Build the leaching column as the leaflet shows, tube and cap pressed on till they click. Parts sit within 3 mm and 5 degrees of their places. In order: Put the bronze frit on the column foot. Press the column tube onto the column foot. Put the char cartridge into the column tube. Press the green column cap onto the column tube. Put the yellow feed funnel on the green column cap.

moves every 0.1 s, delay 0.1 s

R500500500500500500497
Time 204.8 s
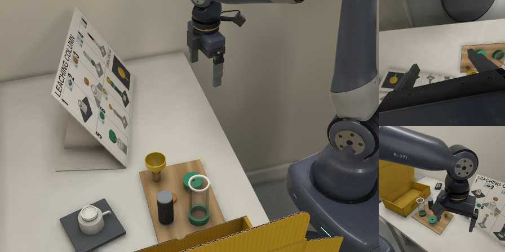C542 R513683504500600499548499412110e578591462

R498500494500499500500
R495501486500497500485
R491503475500494501500
R488505466499489501481
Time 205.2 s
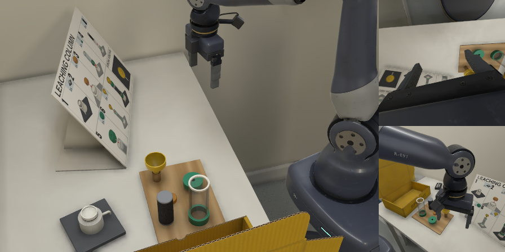C542 R511684499500600499552499415094e578591460

R486505461499486501500
R485505460499484502481
R486505462499484502500
R487504464499484502485
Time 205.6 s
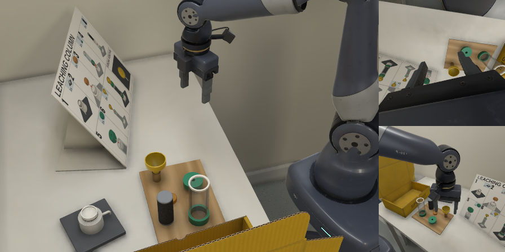C542 R505686482498600498570500429066e577591456

R488504465498484501500
R488504466498483501490
R487505465498483501500
R487505464498484501500
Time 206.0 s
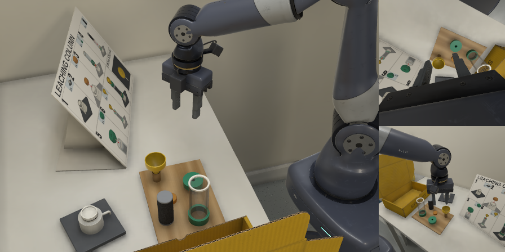C542 R500688466498600496586500448048e575591454

R487505463498484501500
R486505461498484501500
R487504464498487501500
R489503468498489501500
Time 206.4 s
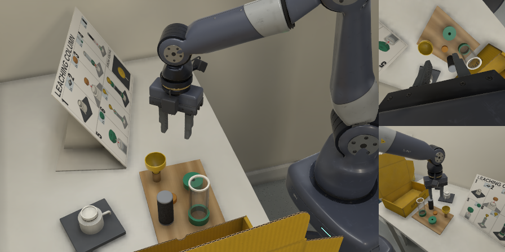C542 R494690450498600493595500469048e570592451

R492503476499493501500
R494502483499496501500
R497501491
R499500497
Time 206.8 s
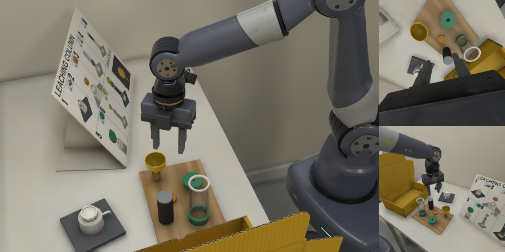C542 R491691442498600491597500476048e568593449

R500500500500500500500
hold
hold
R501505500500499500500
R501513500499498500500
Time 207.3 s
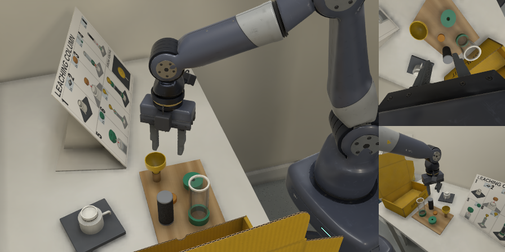C542 R491692442498600492597500477048e567593448

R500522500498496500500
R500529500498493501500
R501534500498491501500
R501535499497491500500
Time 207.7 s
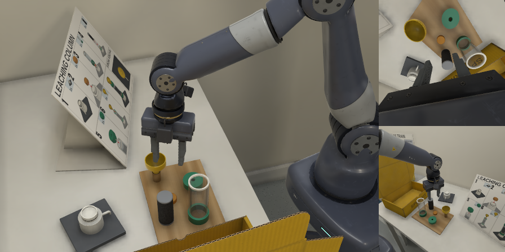C542 R491705442498599488599500486048e561596449

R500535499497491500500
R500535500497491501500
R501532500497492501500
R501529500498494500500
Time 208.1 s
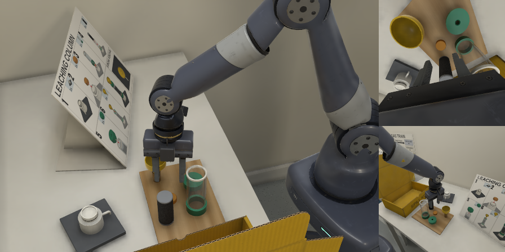C542 R491720441500599484600500499048e551601450

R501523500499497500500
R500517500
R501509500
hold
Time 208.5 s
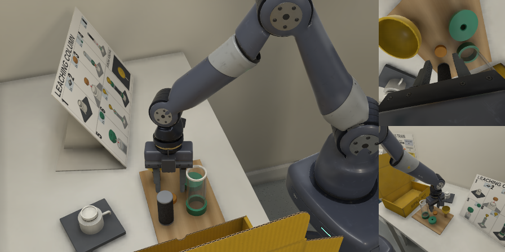C542 R492726441502598482600499502048e546604450

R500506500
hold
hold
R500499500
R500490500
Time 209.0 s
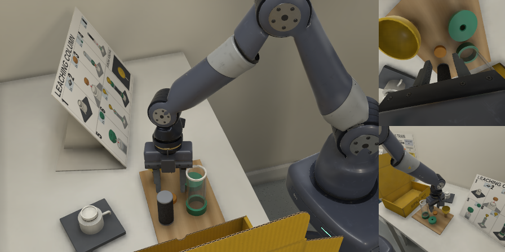C542 R492726441503598482600498502048e546604451

R500487500500495502500
R500493500500488502500
R500502500500483501500
R501507500500482500500
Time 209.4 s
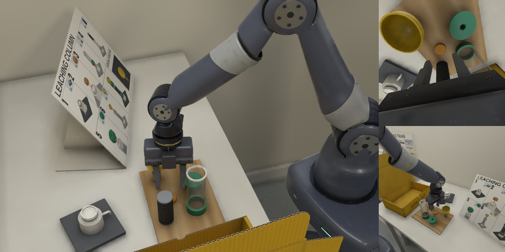C542 R492723441502598483599500513048e547603450

R501509501500482500500
R501510501500483500500
R500507500500489500500
R501504500
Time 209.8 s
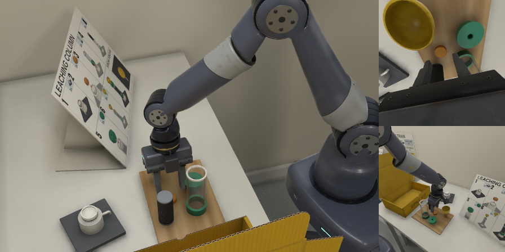C542 R492727441507598484592500538048e543606450

R501501500500499501500
hold
hold
R500504500
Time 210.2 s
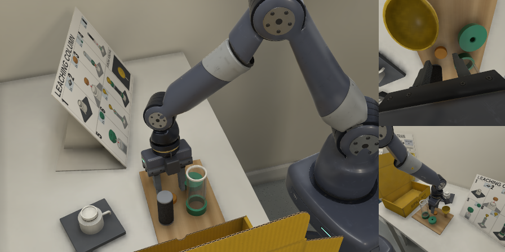C542 R492728441507598484592500540048e543606450

R500513501
R500517501
R500515500
R500509500
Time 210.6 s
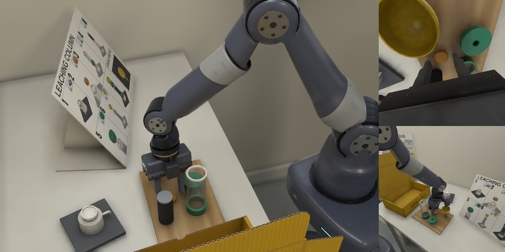C542 R492733441507598484592500540048e540609450

hold
hold
R501499500500500500460
R501500500500500500460
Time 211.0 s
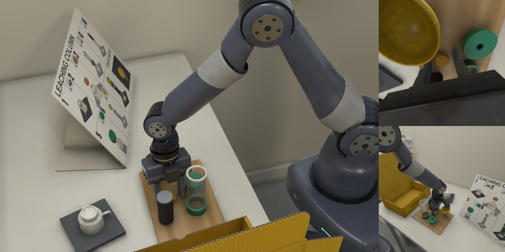C542 R492735441507598484592500540048e539610450

R501500500500500500460
R501500500500500500461
hold
hold
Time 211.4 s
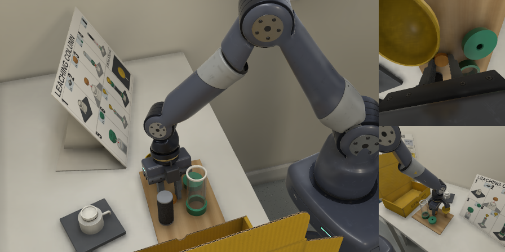C542 R492735441507598484592500540029e539610450

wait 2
R500490500
R500479500
R498467500
R496459498
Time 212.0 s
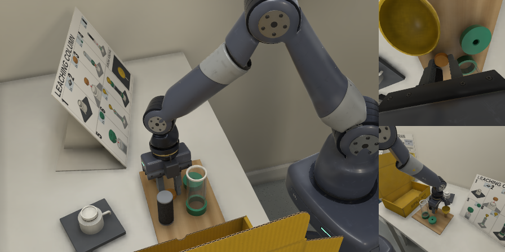C542 R491727441507598484592500540029e544606450

R491454496500501500500
R485455493500502500500
R475462489500503500500
R466471485500504499500
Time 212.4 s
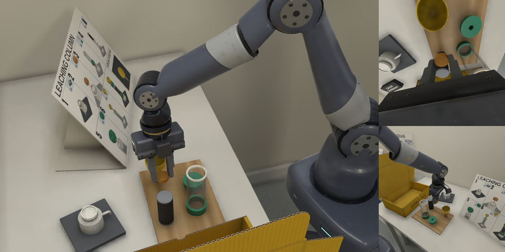C542 R484708438506599484593501537029e550602449

R459484483500504499500
R455495481500503500500
R455503481500503501500
R455507480500504501500
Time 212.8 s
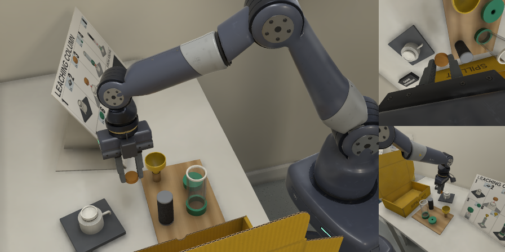C542 R466705430506599484595499533029e538610445

R457511481499504501500
R460513483499503501500
R469515487
R478517491500501501500
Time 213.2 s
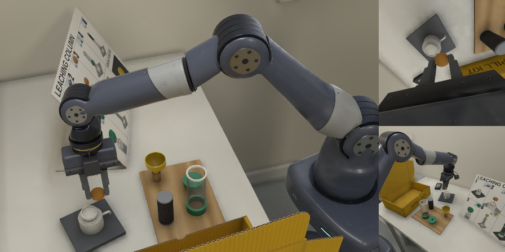C542 R449710422506598483596499528029e525624441

R488516495
R496512498
R500506500
hold
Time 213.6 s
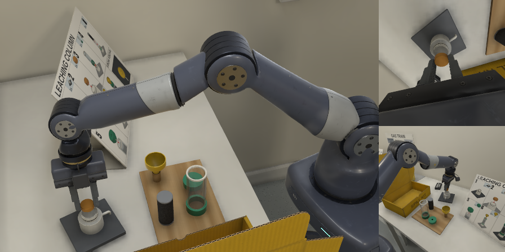C542 R445716421505599483596500528029e522629440

hold
R501499500
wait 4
R502498501
hold
R501499500
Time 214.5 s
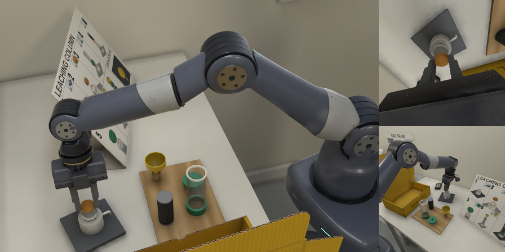C542 R446716421505599483596500528029e522629440

hold
R501501500
R501504501
R501507501
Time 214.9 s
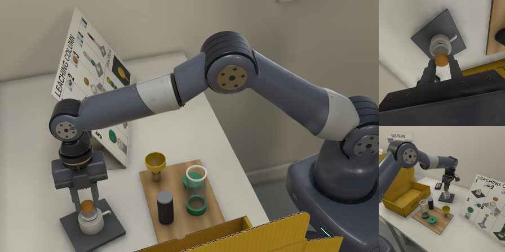C542 R446716421505599483596500528029e522629440

R501509501
R501509501
R501507500
R501504500
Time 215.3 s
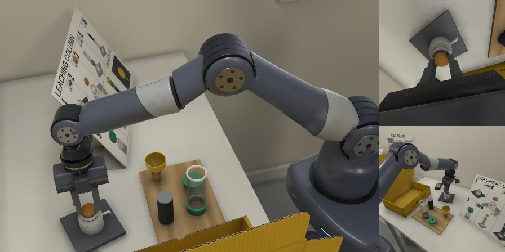C542 R446721421505598483596500528029e521631440

hold
R501501500
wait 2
R501501500500500500514
hold
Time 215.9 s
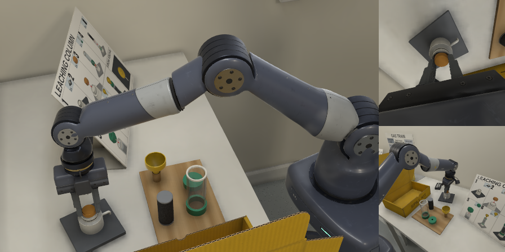C542 R445721421505599483596500528029e521631440

hold
hold
R501494500
R501485500
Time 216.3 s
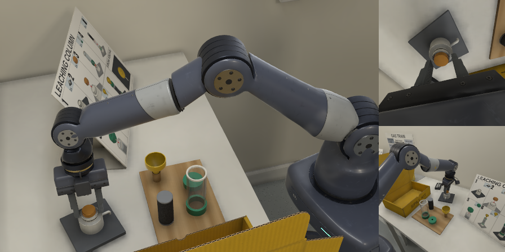C542 R446722421505599483596500528043e521631440

R504475501
R510467502
R519464505501499500507
R531466507503498500500
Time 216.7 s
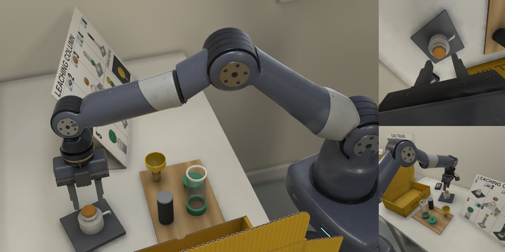C542 R448710421504599484596500528043e527623441

R540474509504498501512
R546481510504497501500
R548487511504496501505
R549491511504496501500
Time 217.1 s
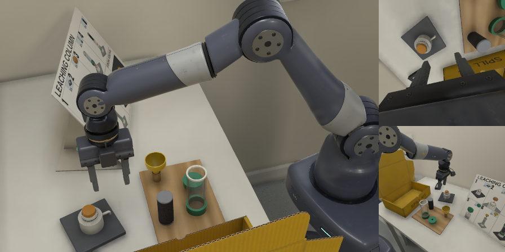C542 R466700426503599489595500532061e543607442

R549494512504497501504
R549496512504497501500
R548498512504497501500
R548499511504497501500
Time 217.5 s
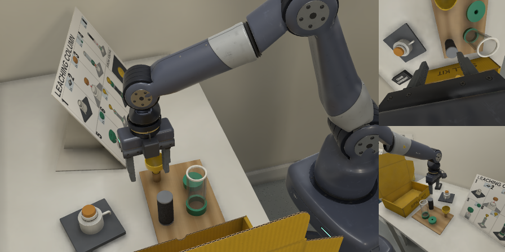C542 R487698431501600495593501537066e561596444

R543500510504498500500
R536500508502498500500
R526501506501499500500
R519501504
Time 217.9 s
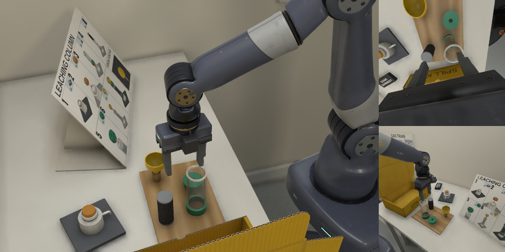C542 R504698435500600499592501540066e574591446

R511500502
R505499501
hold
hold
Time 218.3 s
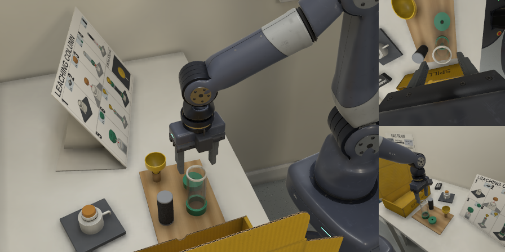C542 R508698436500600500592500540066e576591446

hold
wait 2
R499500501
hold
hold
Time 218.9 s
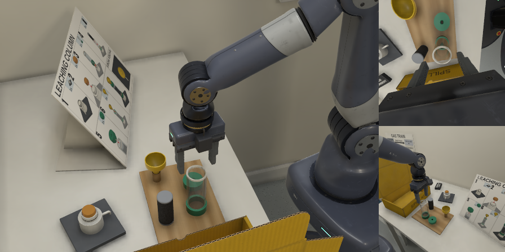C542 R507698436500600500592500540066e576591446

hold
R501508500
R501517500
R501525501501499500500
R500529501
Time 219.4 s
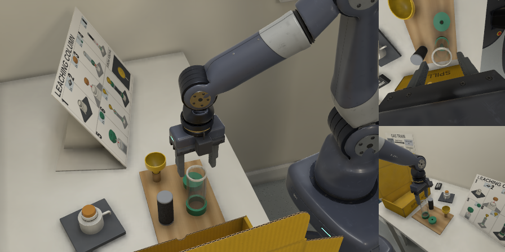C542 R508703436500600500592500540066e572592445

R500532500500500500500
R500532500
R501529500
R501525501
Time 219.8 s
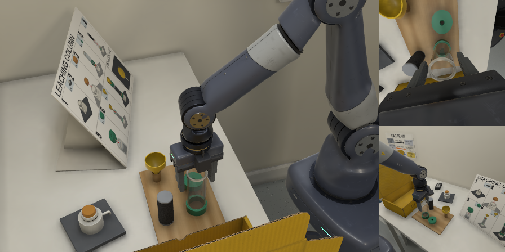C542 R508717436501600500592499540066e562596444

R500518501
R500512500
R500506500
hold
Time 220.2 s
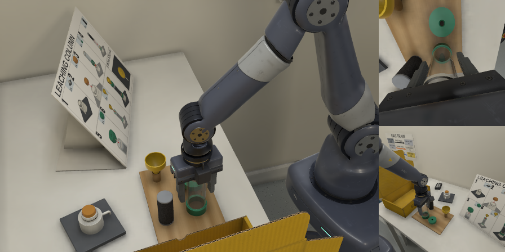C542 R508724436500600500592500540066e557598443

hold
R501499500500500500460
R501499500500500500460
R501499501500500500460
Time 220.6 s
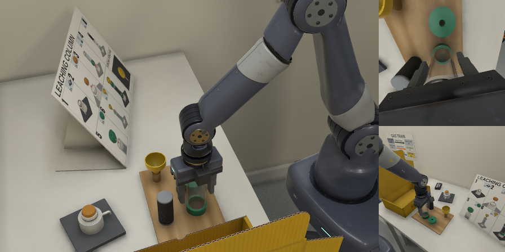C542 R508724436500600500592500540057e557598443

R500500501500500500460
R500500500500500500460
R500500500500500500490
R500500500500500500490
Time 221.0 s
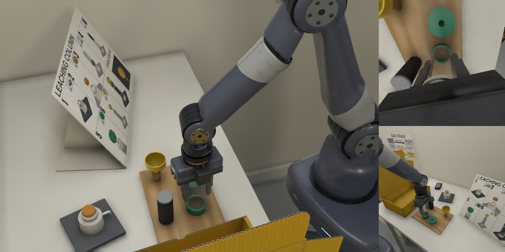C542 R508724436500600500592499540046e557598443

R500500500500500501490
hold
hold
hold
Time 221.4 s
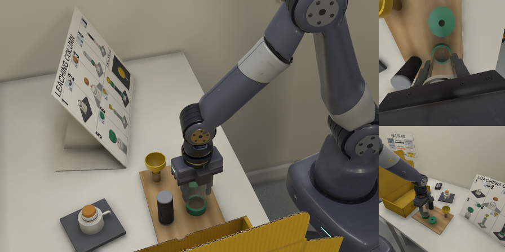C542 R508724436500600501592500540046e557598443

hold
R500490501
R500478500
R499465500
R497456500
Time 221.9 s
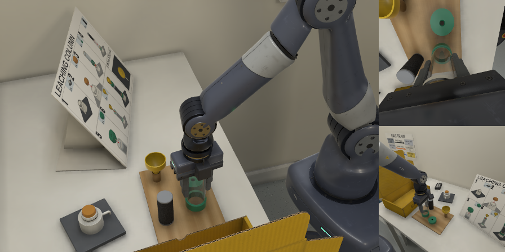C542 R507716436499600500592500540046e564595444

R491451499
R484452496
R473460494
R462468492
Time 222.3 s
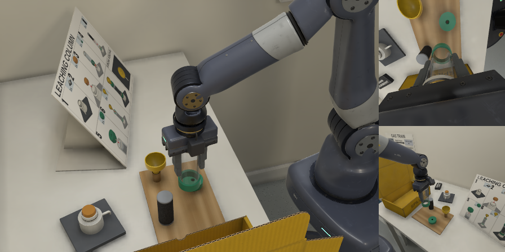C542 R500696434499600500592500540046e571592445

R454480490
R451491489
R449500490
R449504490
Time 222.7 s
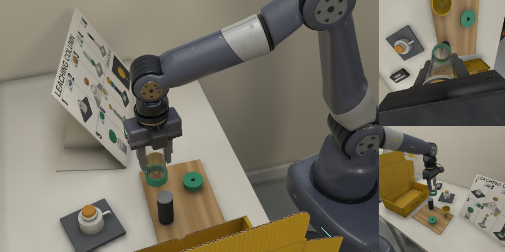C542 R479691429500600501592500540046e556599442

R449506489
R450507489
R452510490
R455513491
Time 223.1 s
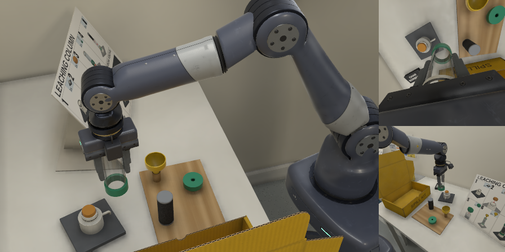C542 R457695424500600501592499540046e537612438

R465516492
R475518494
R486517497
R495514500
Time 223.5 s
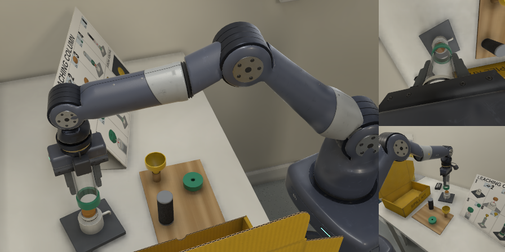C542 R445702421500600500592500540046e526624436

R500507500
hold
hold
hold
hold
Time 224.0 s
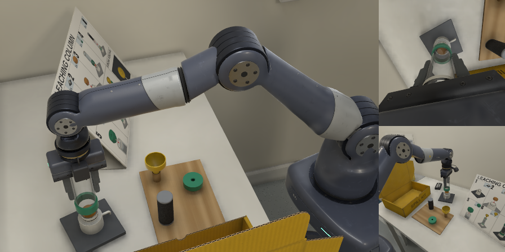C542 R445704421500600500592500540046e526624436

hold
R501498501
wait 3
R502504501
R502510502
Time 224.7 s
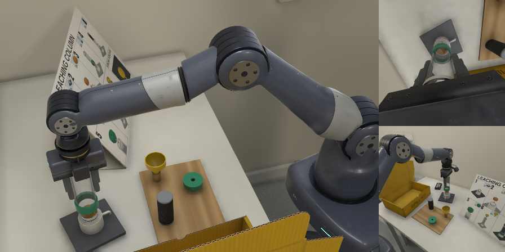C542 R445704421500600500592500540046e526624436

R501512502
R500511501
R501511500
R501512500
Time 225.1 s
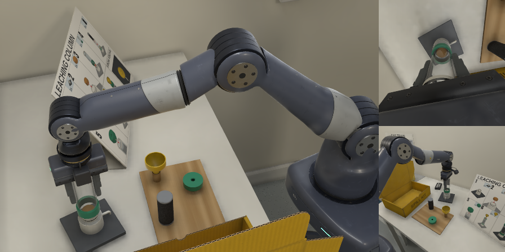C542 R445710422500600500592500540046e525626436

R501511500
R501509501
R501509501
R501511501
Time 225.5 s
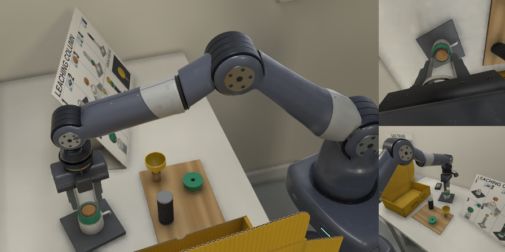C542 R445714422500600500592500540046e524627436

R501514501
R501516500
hold
hold
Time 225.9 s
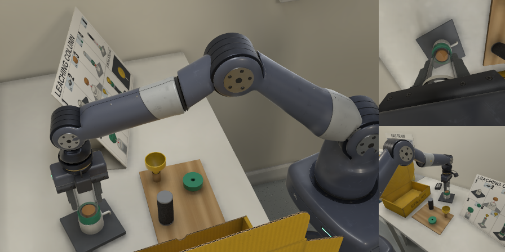C542 R445714422500600501592500540046e523628436

R501511500
R501505500
R501501500
R501497500
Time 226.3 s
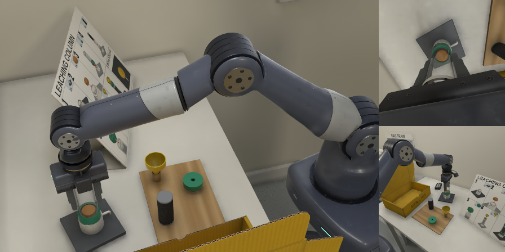C542 R445714422500600501592500540046e524627436

R501496500
hold
hold
R501496500499500500516
hold
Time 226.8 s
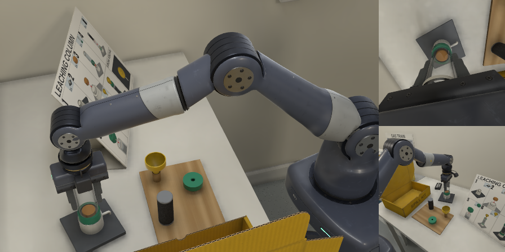C542 R445714422500600500592500540049e524627436

hold
hold
R501495500
R501486500
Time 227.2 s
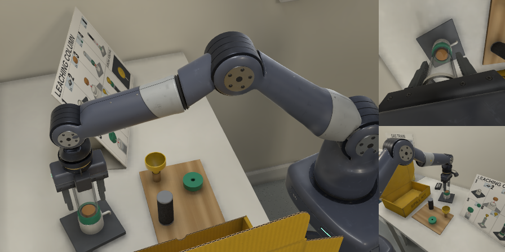C542 R445712422500600500592500540062e524627436

R501476501
R502469501
R502461501
R501453500
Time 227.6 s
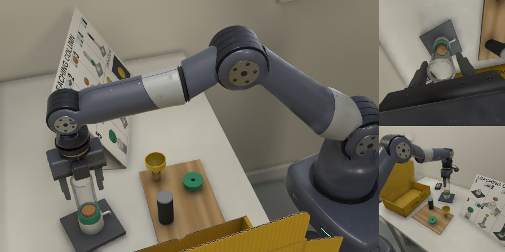C542 R445699422500600500592500540062e527623437

R511457501
R529471503
R544487505500500500496
R550502506
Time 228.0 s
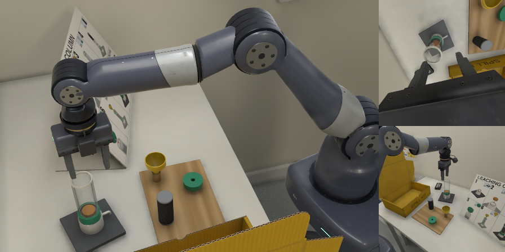C542 R456687423500600500592500540062e538611438

R551512506500500500494
R550517506
R547521505
R544525505
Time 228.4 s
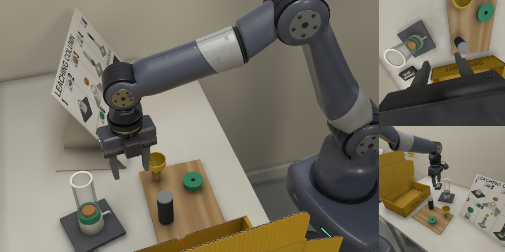C542 R477694426499600500592501540056e553600441

R536527504
R526526503
R516523502
R508519502
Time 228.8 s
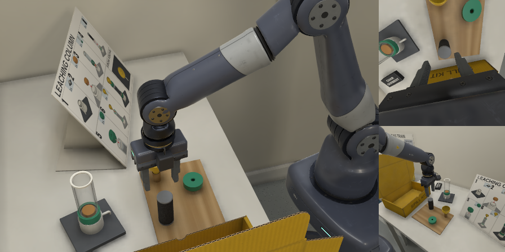C542 R489705427500600500592500540056e557598441

R503512501
hold
hold
hold
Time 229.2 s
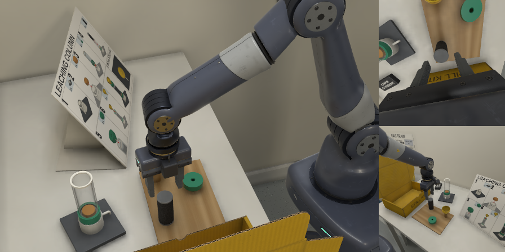C542 R490708427500600500592500540056e556598441

hold
hold
R499500500
hold
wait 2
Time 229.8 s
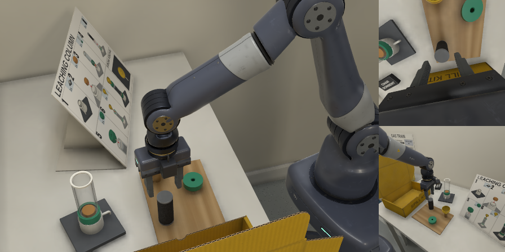C542 R489708427500600500592500540056e556599441

R501508501
R501516500
R500517500
R500513500
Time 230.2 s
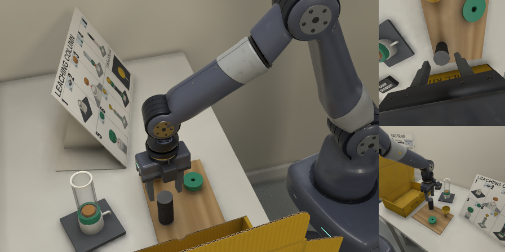C542 R489714427500600500592500540056e553600440

R501507501
hold
hold
R501500500500500500460
R500500500500500500460
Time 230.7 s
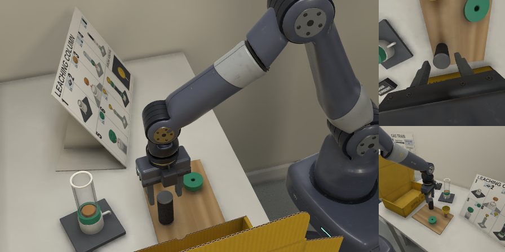C542 R489715427500600500592500540056e552601440

R500500500500500500460
R501499501500500500460
R501499501500500500463
hold
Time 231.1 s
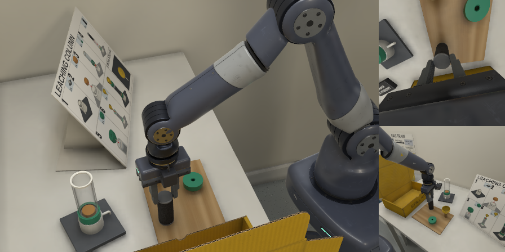C542 R489716427500600500592500540036e552601440

hold
hold
R500490500
R500478500
R499463500
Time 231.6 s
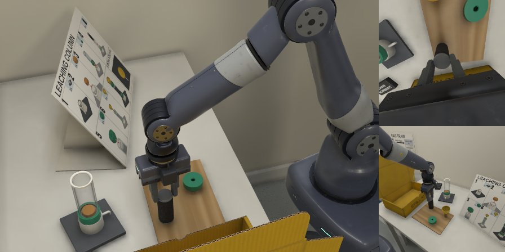C542 R489711427500600500592500540036e554600440

R498454500
R496448500
R492448500
R487449499
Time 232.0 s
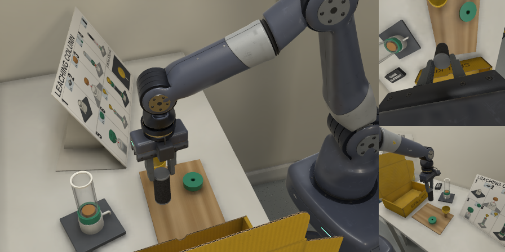C542 R487690427500600500592500540036e562595442

R481450499
R473455498
R466461497
R458471496
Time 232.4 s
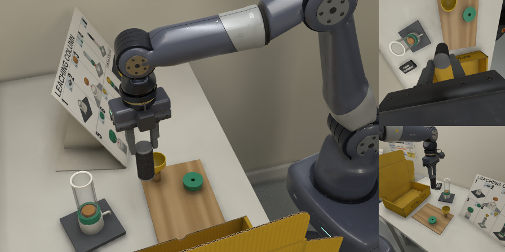C542 R476670425500600500592500540036e558598441

R452480496
R450488495
R451493495
R458501496
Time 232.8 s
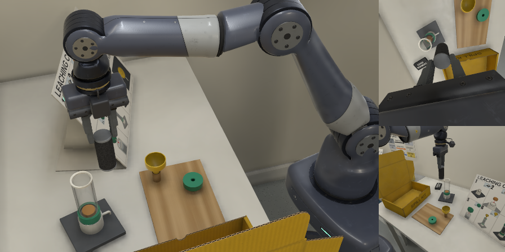C542 R455663423500600500592500540036e538611438

R467507497
R481512498
R492513499
R499507500
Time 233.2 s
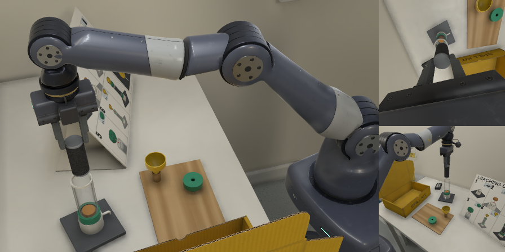C542 R445668422500600500592500540036e528622437

hold
hold
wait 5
R501504500
R501509500
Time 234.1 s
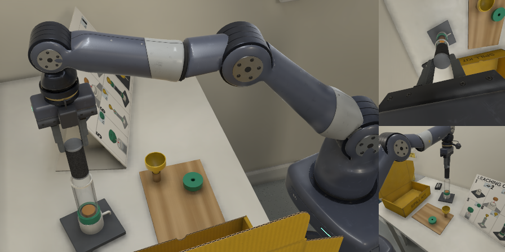C542 R445669422500600500592500540036e528622437

R501511500
R501511500
R501514500
R501519501
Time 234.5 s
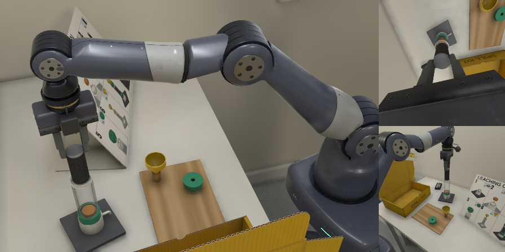C542 R445674421500600500592500540036e528621437

R501524501
R501527501
R501528500
R501525501
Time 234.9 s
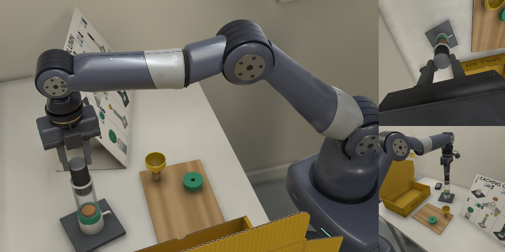C542 R445685422500600500592500540036e528621437

R501519501
R501512501
R501506500
hold
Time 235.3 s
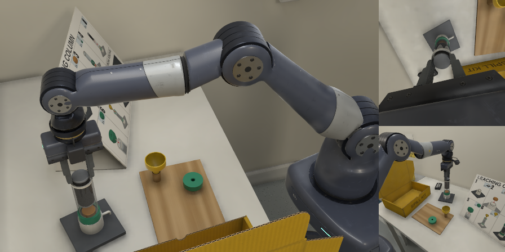C542 R445693422500600500592500540036e528622437

hold
hold
R501499501500500500515
hold
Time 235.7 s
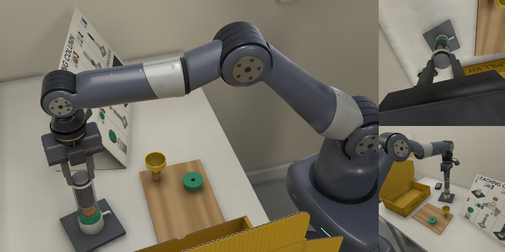C542 R445693422500600500592500540041e528622437

hold
hold
R502494500
R503485501
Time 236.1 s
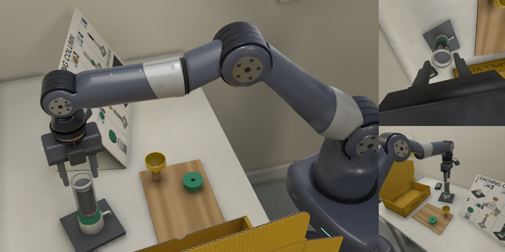C542 R445692422500600500592500540051e528622437

R511480505
R524481513500500500503
R536491519500500500507
R542504522
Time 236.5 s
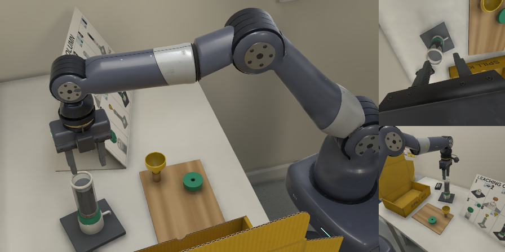C542 R454686426500600500592500540058e537612440

R543515522500500500505
R543520521
R543522522500500499504
R542522522
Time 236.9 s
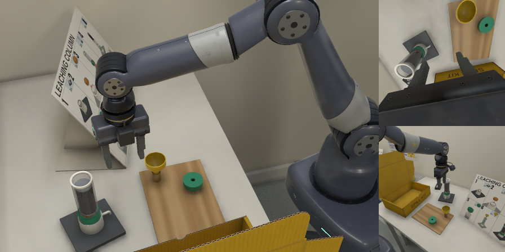C542 R472694436500600500592500540067e550602444

R542523522501500500503
R543523521
R542523521
R540522521
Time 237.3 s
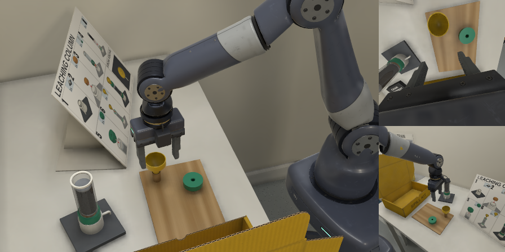C542 R490704445500600500592500540070e559596448

R536519519
R530516515
R523513512
R516509508
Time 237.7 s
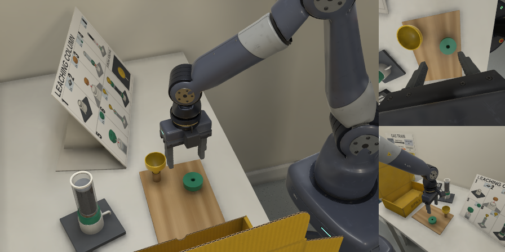C542 R503712453500600500592500540070e564594450

R510505505
hold
hold
hold
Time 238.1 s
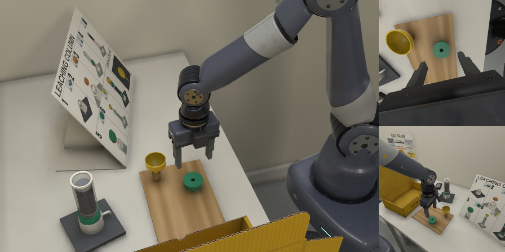C542 R506713454500600500592500540070e565594451

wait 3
R499500501
hold
R500500500
hold
R501501500
R501508500
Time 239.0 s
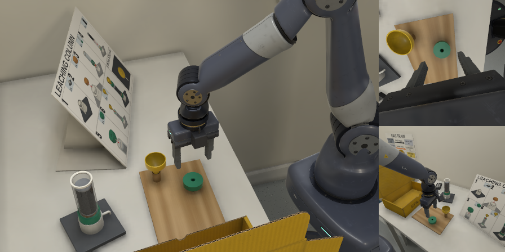C542 R505713454500600500592500540070e565594451

R500517499
R500527499
R500532500
R501532500
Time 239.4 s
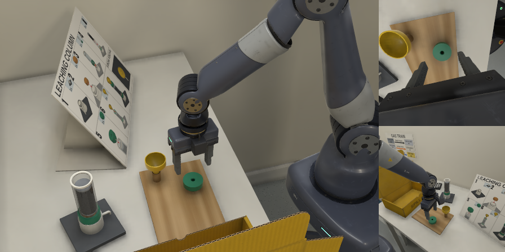C542 R505722454500600500592500540070e557598451

R501527500
R500520500
R500514500
R500507500
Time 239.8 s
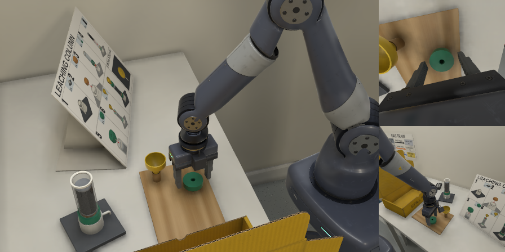C542 R505733454500600500592500540070e549602451

hold
hold
R501499501500500500460
R501500501500500500460
R501500500500500500460
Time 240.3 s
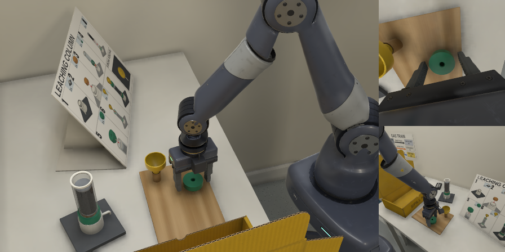C542 R506734454500600501592500540065e549602452

R500500500500500500460
R500499500500500500460
R500499500500500500490
R501499500500500500490
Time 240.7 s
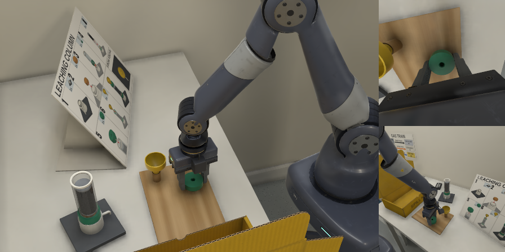C542 R506734454500600501592500540050e549602451

R501500500500500500490
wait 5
R500488500
R499476500
R496463498
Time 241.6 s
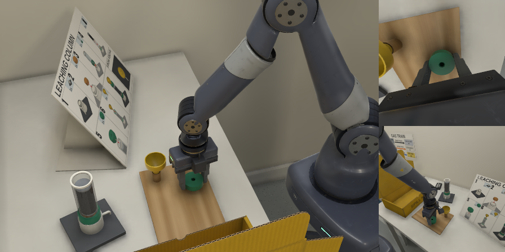C542 R505731454500600501592500540050e552600451

R492453496
R485450492
R478451489
R471456485
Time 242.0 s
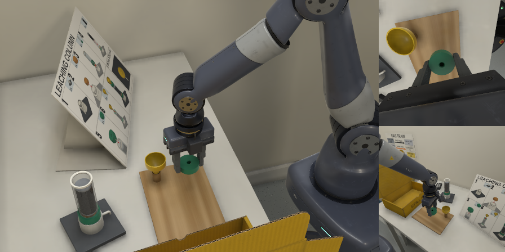C542 R500711451500600501592500540050e563595449

R466460483
R461465481
R459469479
R457473478
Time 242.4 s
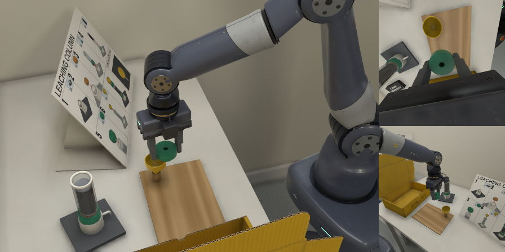C542 R485694443500600501592499540050e558597446

R456476478
R454478477
R454480477
R454484476
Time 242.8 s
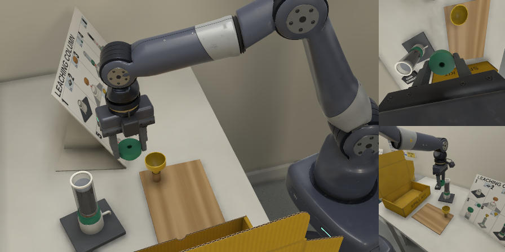C542 R466684433501600501592499540050e545605442

R455489477
R462500481
R472510486
R485514493
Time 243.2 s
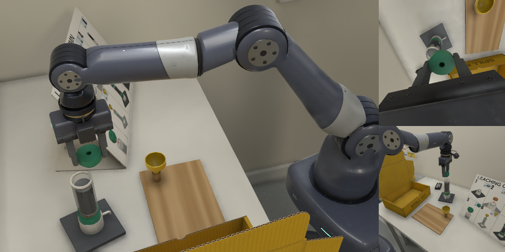C542 R448682423501600501592499540050e530619437

R494513497
R499508500
hold
hold
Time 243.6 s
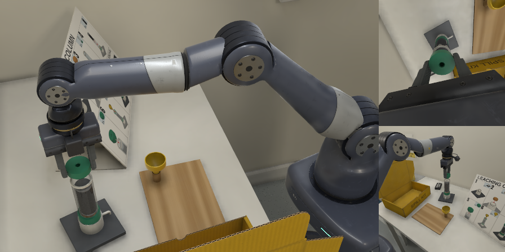C542 R445687422500600501592499540050e528622437

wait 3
R502499501
hold
hold
R501499500
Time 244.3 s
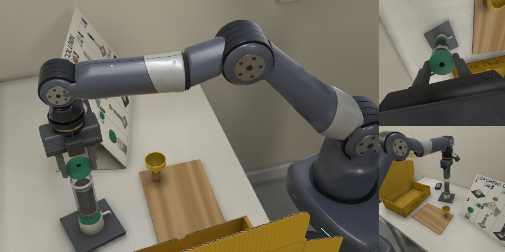C542 R445687422500600501592500540050e528621437

hold
hold
R501504501
R501509501
R501511500
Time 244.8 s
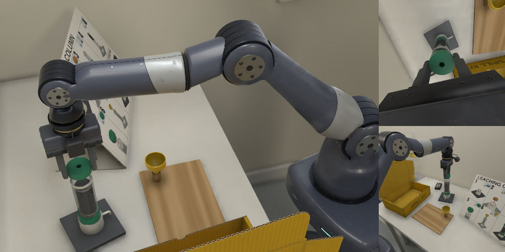C542 R445689422500600501592500540050e528622437

R501511500
R501511500
R501509501
R501504501
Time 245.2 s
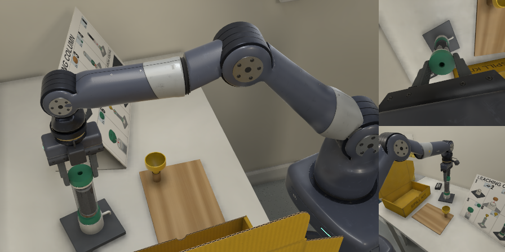C542 R445694422500600501592500540050e528622437

R501502501
hold
hold
R501502501500500500515
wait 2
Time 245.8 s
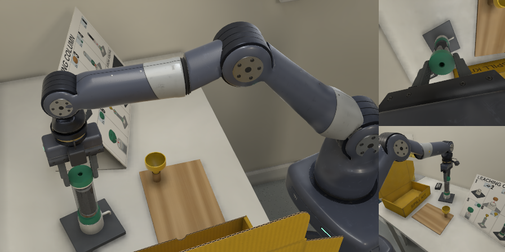C542 R445694422500600501592500540055e528622437

hold
hold
hold
R501495500
R501489500
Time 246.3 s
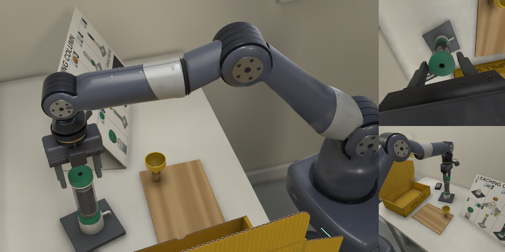C542 R445694422500600501592500540065e528622437

R501485500
R502483500
R502486500
hold
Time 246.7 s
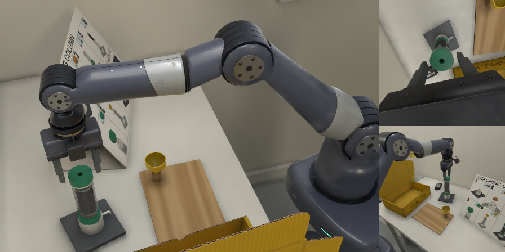C542 R445688422500600501592500540065e528621437

hold
hold
R501499501499500500463
hold
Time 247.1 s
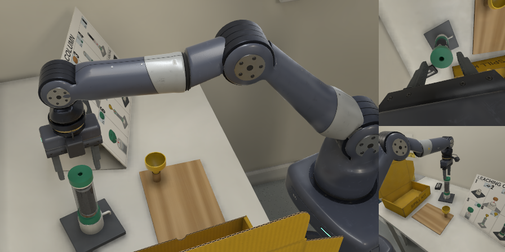C542 R445687422500600500592500540065e528621437

R501499500500500500500
hold
hold
R501499501
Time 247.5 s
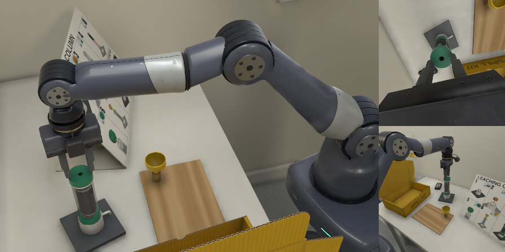C542 R445687421500600500592500540030e528621437

hold
hold
R501502501
R501507500
R501511500
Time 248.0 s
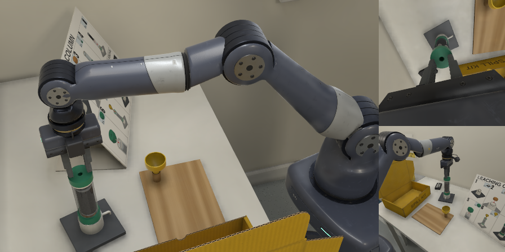C542 R445688422500600500592500540028e528621437

R501512500
R501514500
R501517500
R501519500
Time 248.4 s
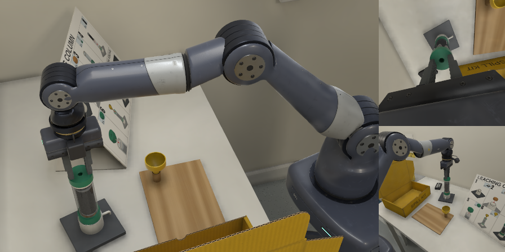C542 R445689422500600500592500540028e528622437

hold
hold
R501512500
R501504500
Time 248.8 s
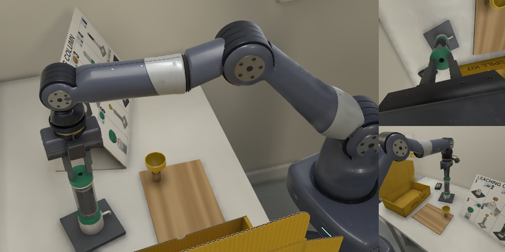C542 R445689422500600500592500540027e528622437

R501495501
R503485503500500500507
R513479512500500501500
R524483523500500501518
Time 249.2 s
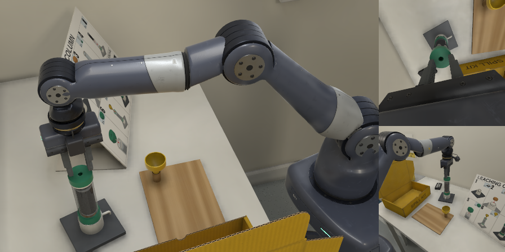C542 R447685424501600500592499540034e531619438

R532496532
R534509535500500500519
R536516536
R536519536500500500514
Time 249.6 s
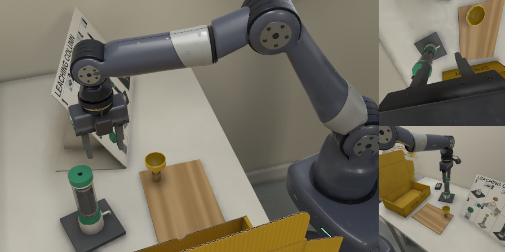C542 R461687438500600500592500540062e543606445

R535522535
R534524533
R531527530
R527530527
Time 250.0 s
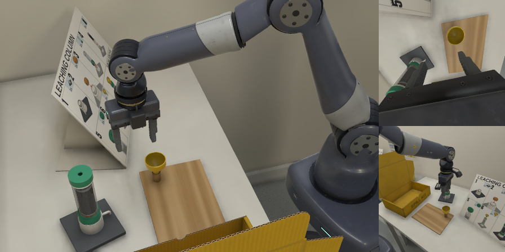C542 R475698453500600500592500540071e551601451

R520531520
R514529513
R508523507
R503515503
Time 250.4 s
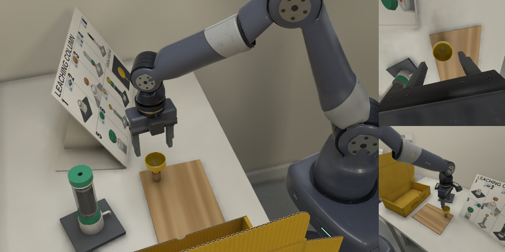C542 R482710459500600500592500540071e550601453

R501508501
hold
hold
hold
R500505500
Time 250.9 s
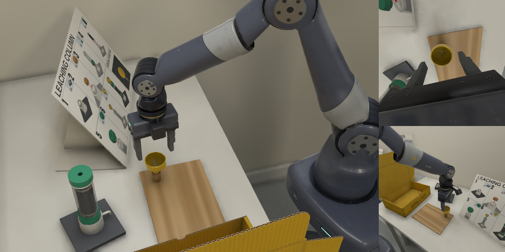C542 R482712459500600500592500540071e549602454

R500512500
R500517499
R500517500
R501514500
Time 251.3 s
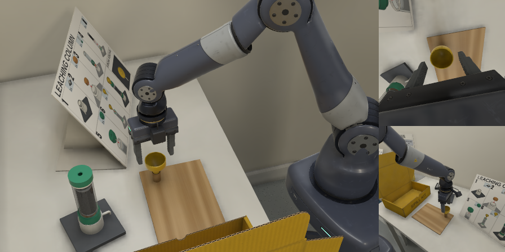C542 R482717459500600500592500540071e546605454

R501509500
R501505500
hold
hold
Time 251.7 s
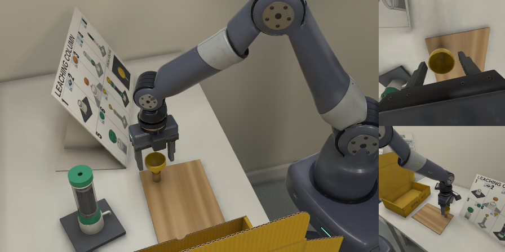C542 R482721459500600500592500540071e544606454

R500499500500500500460
R500499500500500500460
R501499500500500500460
R501499500500500500460
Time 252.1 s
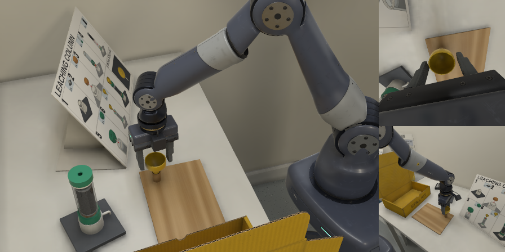C542 R482721459500600500592500540055e544606454

R501500500500500500490
R500500500500500500490
R500500500500500500490
hold
hold
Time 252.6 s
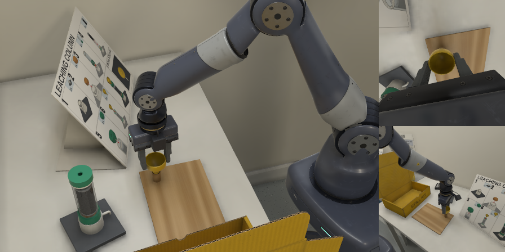C542 R482721459500600500592500540052e544606454

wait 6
R501491500
R501481500
R500470500
R500463500
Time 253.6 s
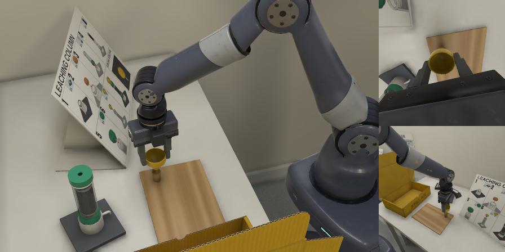C542 R481714459500600500592500540052e548603453

R499456498
R496451495
R491450491
R487451486
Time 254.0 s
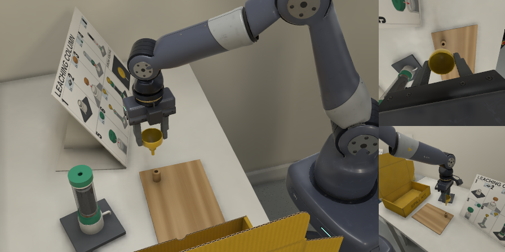C542 R479694457500600500592500540052e556598452

R482456480
R477460476
R472467472
R468474469
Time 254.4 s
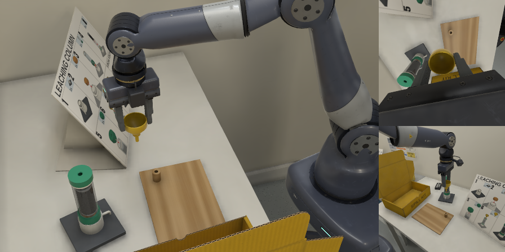C542 R470676447500600500592500540052e552600448

R466480466
R466483465
R466487465
R467491466
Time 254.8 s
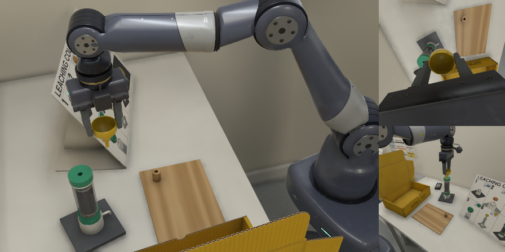C542 R455668432500600500592499540052e539610442

R472500472
R478507479
R488512488
R496513495
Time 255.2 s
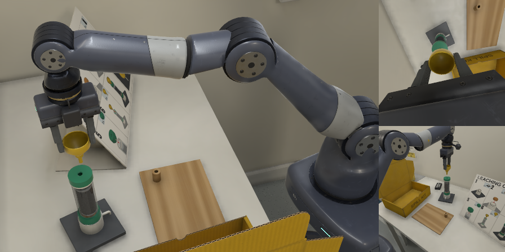C542 R445671422501600500592499540052e528622437

R500507500
hold
hold
R501500500
R501501500500500500509
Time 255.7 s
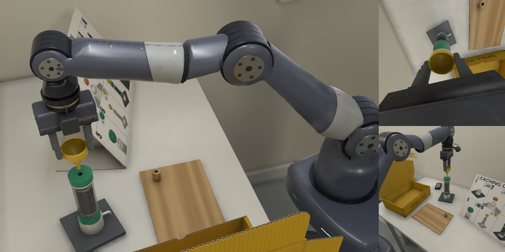C542 R445673422500600500592500540052e528622437

R501506500
R501511501
R501514501
R501514500
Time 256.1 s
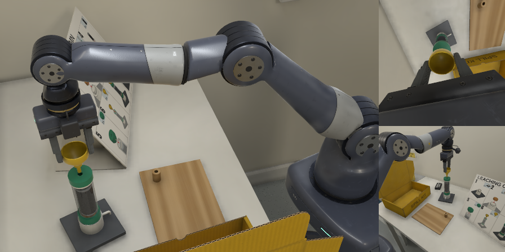C542 R445676422500600500592499540053e528622437

R501513500
R501512500
R501506501
hold
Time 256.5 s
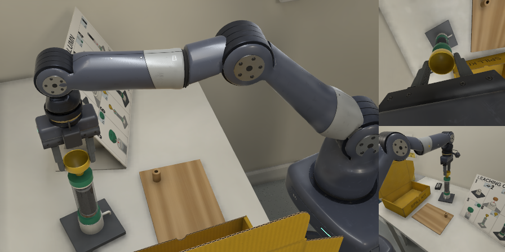C542 R445682421500600500592499540053e528621437

R501500501
hold
R501500500500500500514
hold
hold
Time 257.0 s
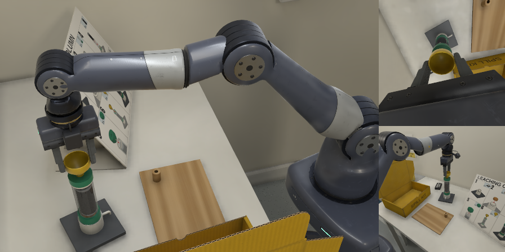C542 R445682421501600500592500540062e528622437

hold
R501497501
R501489501
R503480501
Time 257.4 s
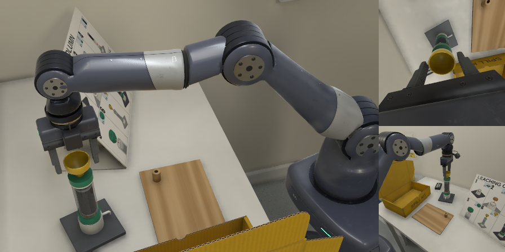C542 R445682421501600500592499540067e528621437

R509471502
R515467503
R522470504
R525477504
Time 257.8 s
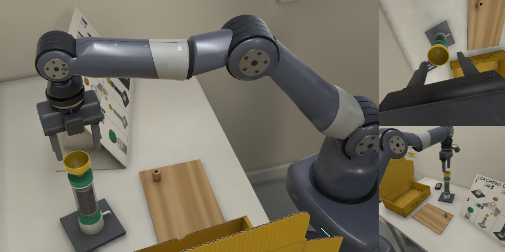C542 R449669422500600500592500540067e534615438

R522484504
R516490503
R509495502
hold
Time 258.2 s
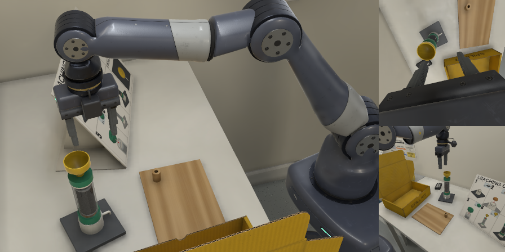C542 R457663424500600500592500540067e541609439

hold
hold
hold
hold
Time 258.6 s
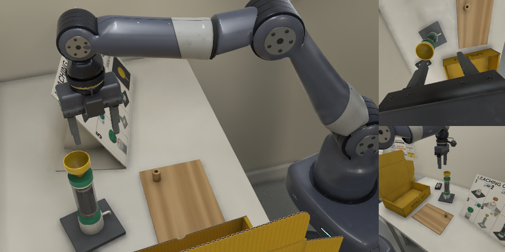C542 R457663424500600500592500540067e540609439

hold
hold
hold
hold
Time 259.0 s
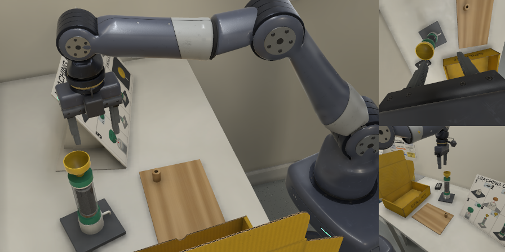C542 R457663424500600500592500540067e540609439

hold
hold
hold
hold
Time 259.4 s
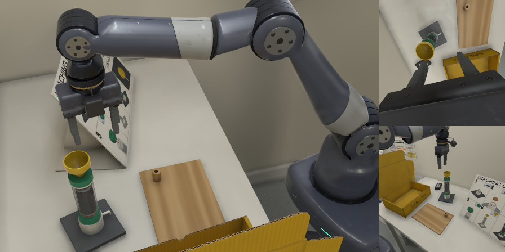C542 R457663424500600500592500540067e540609439

done
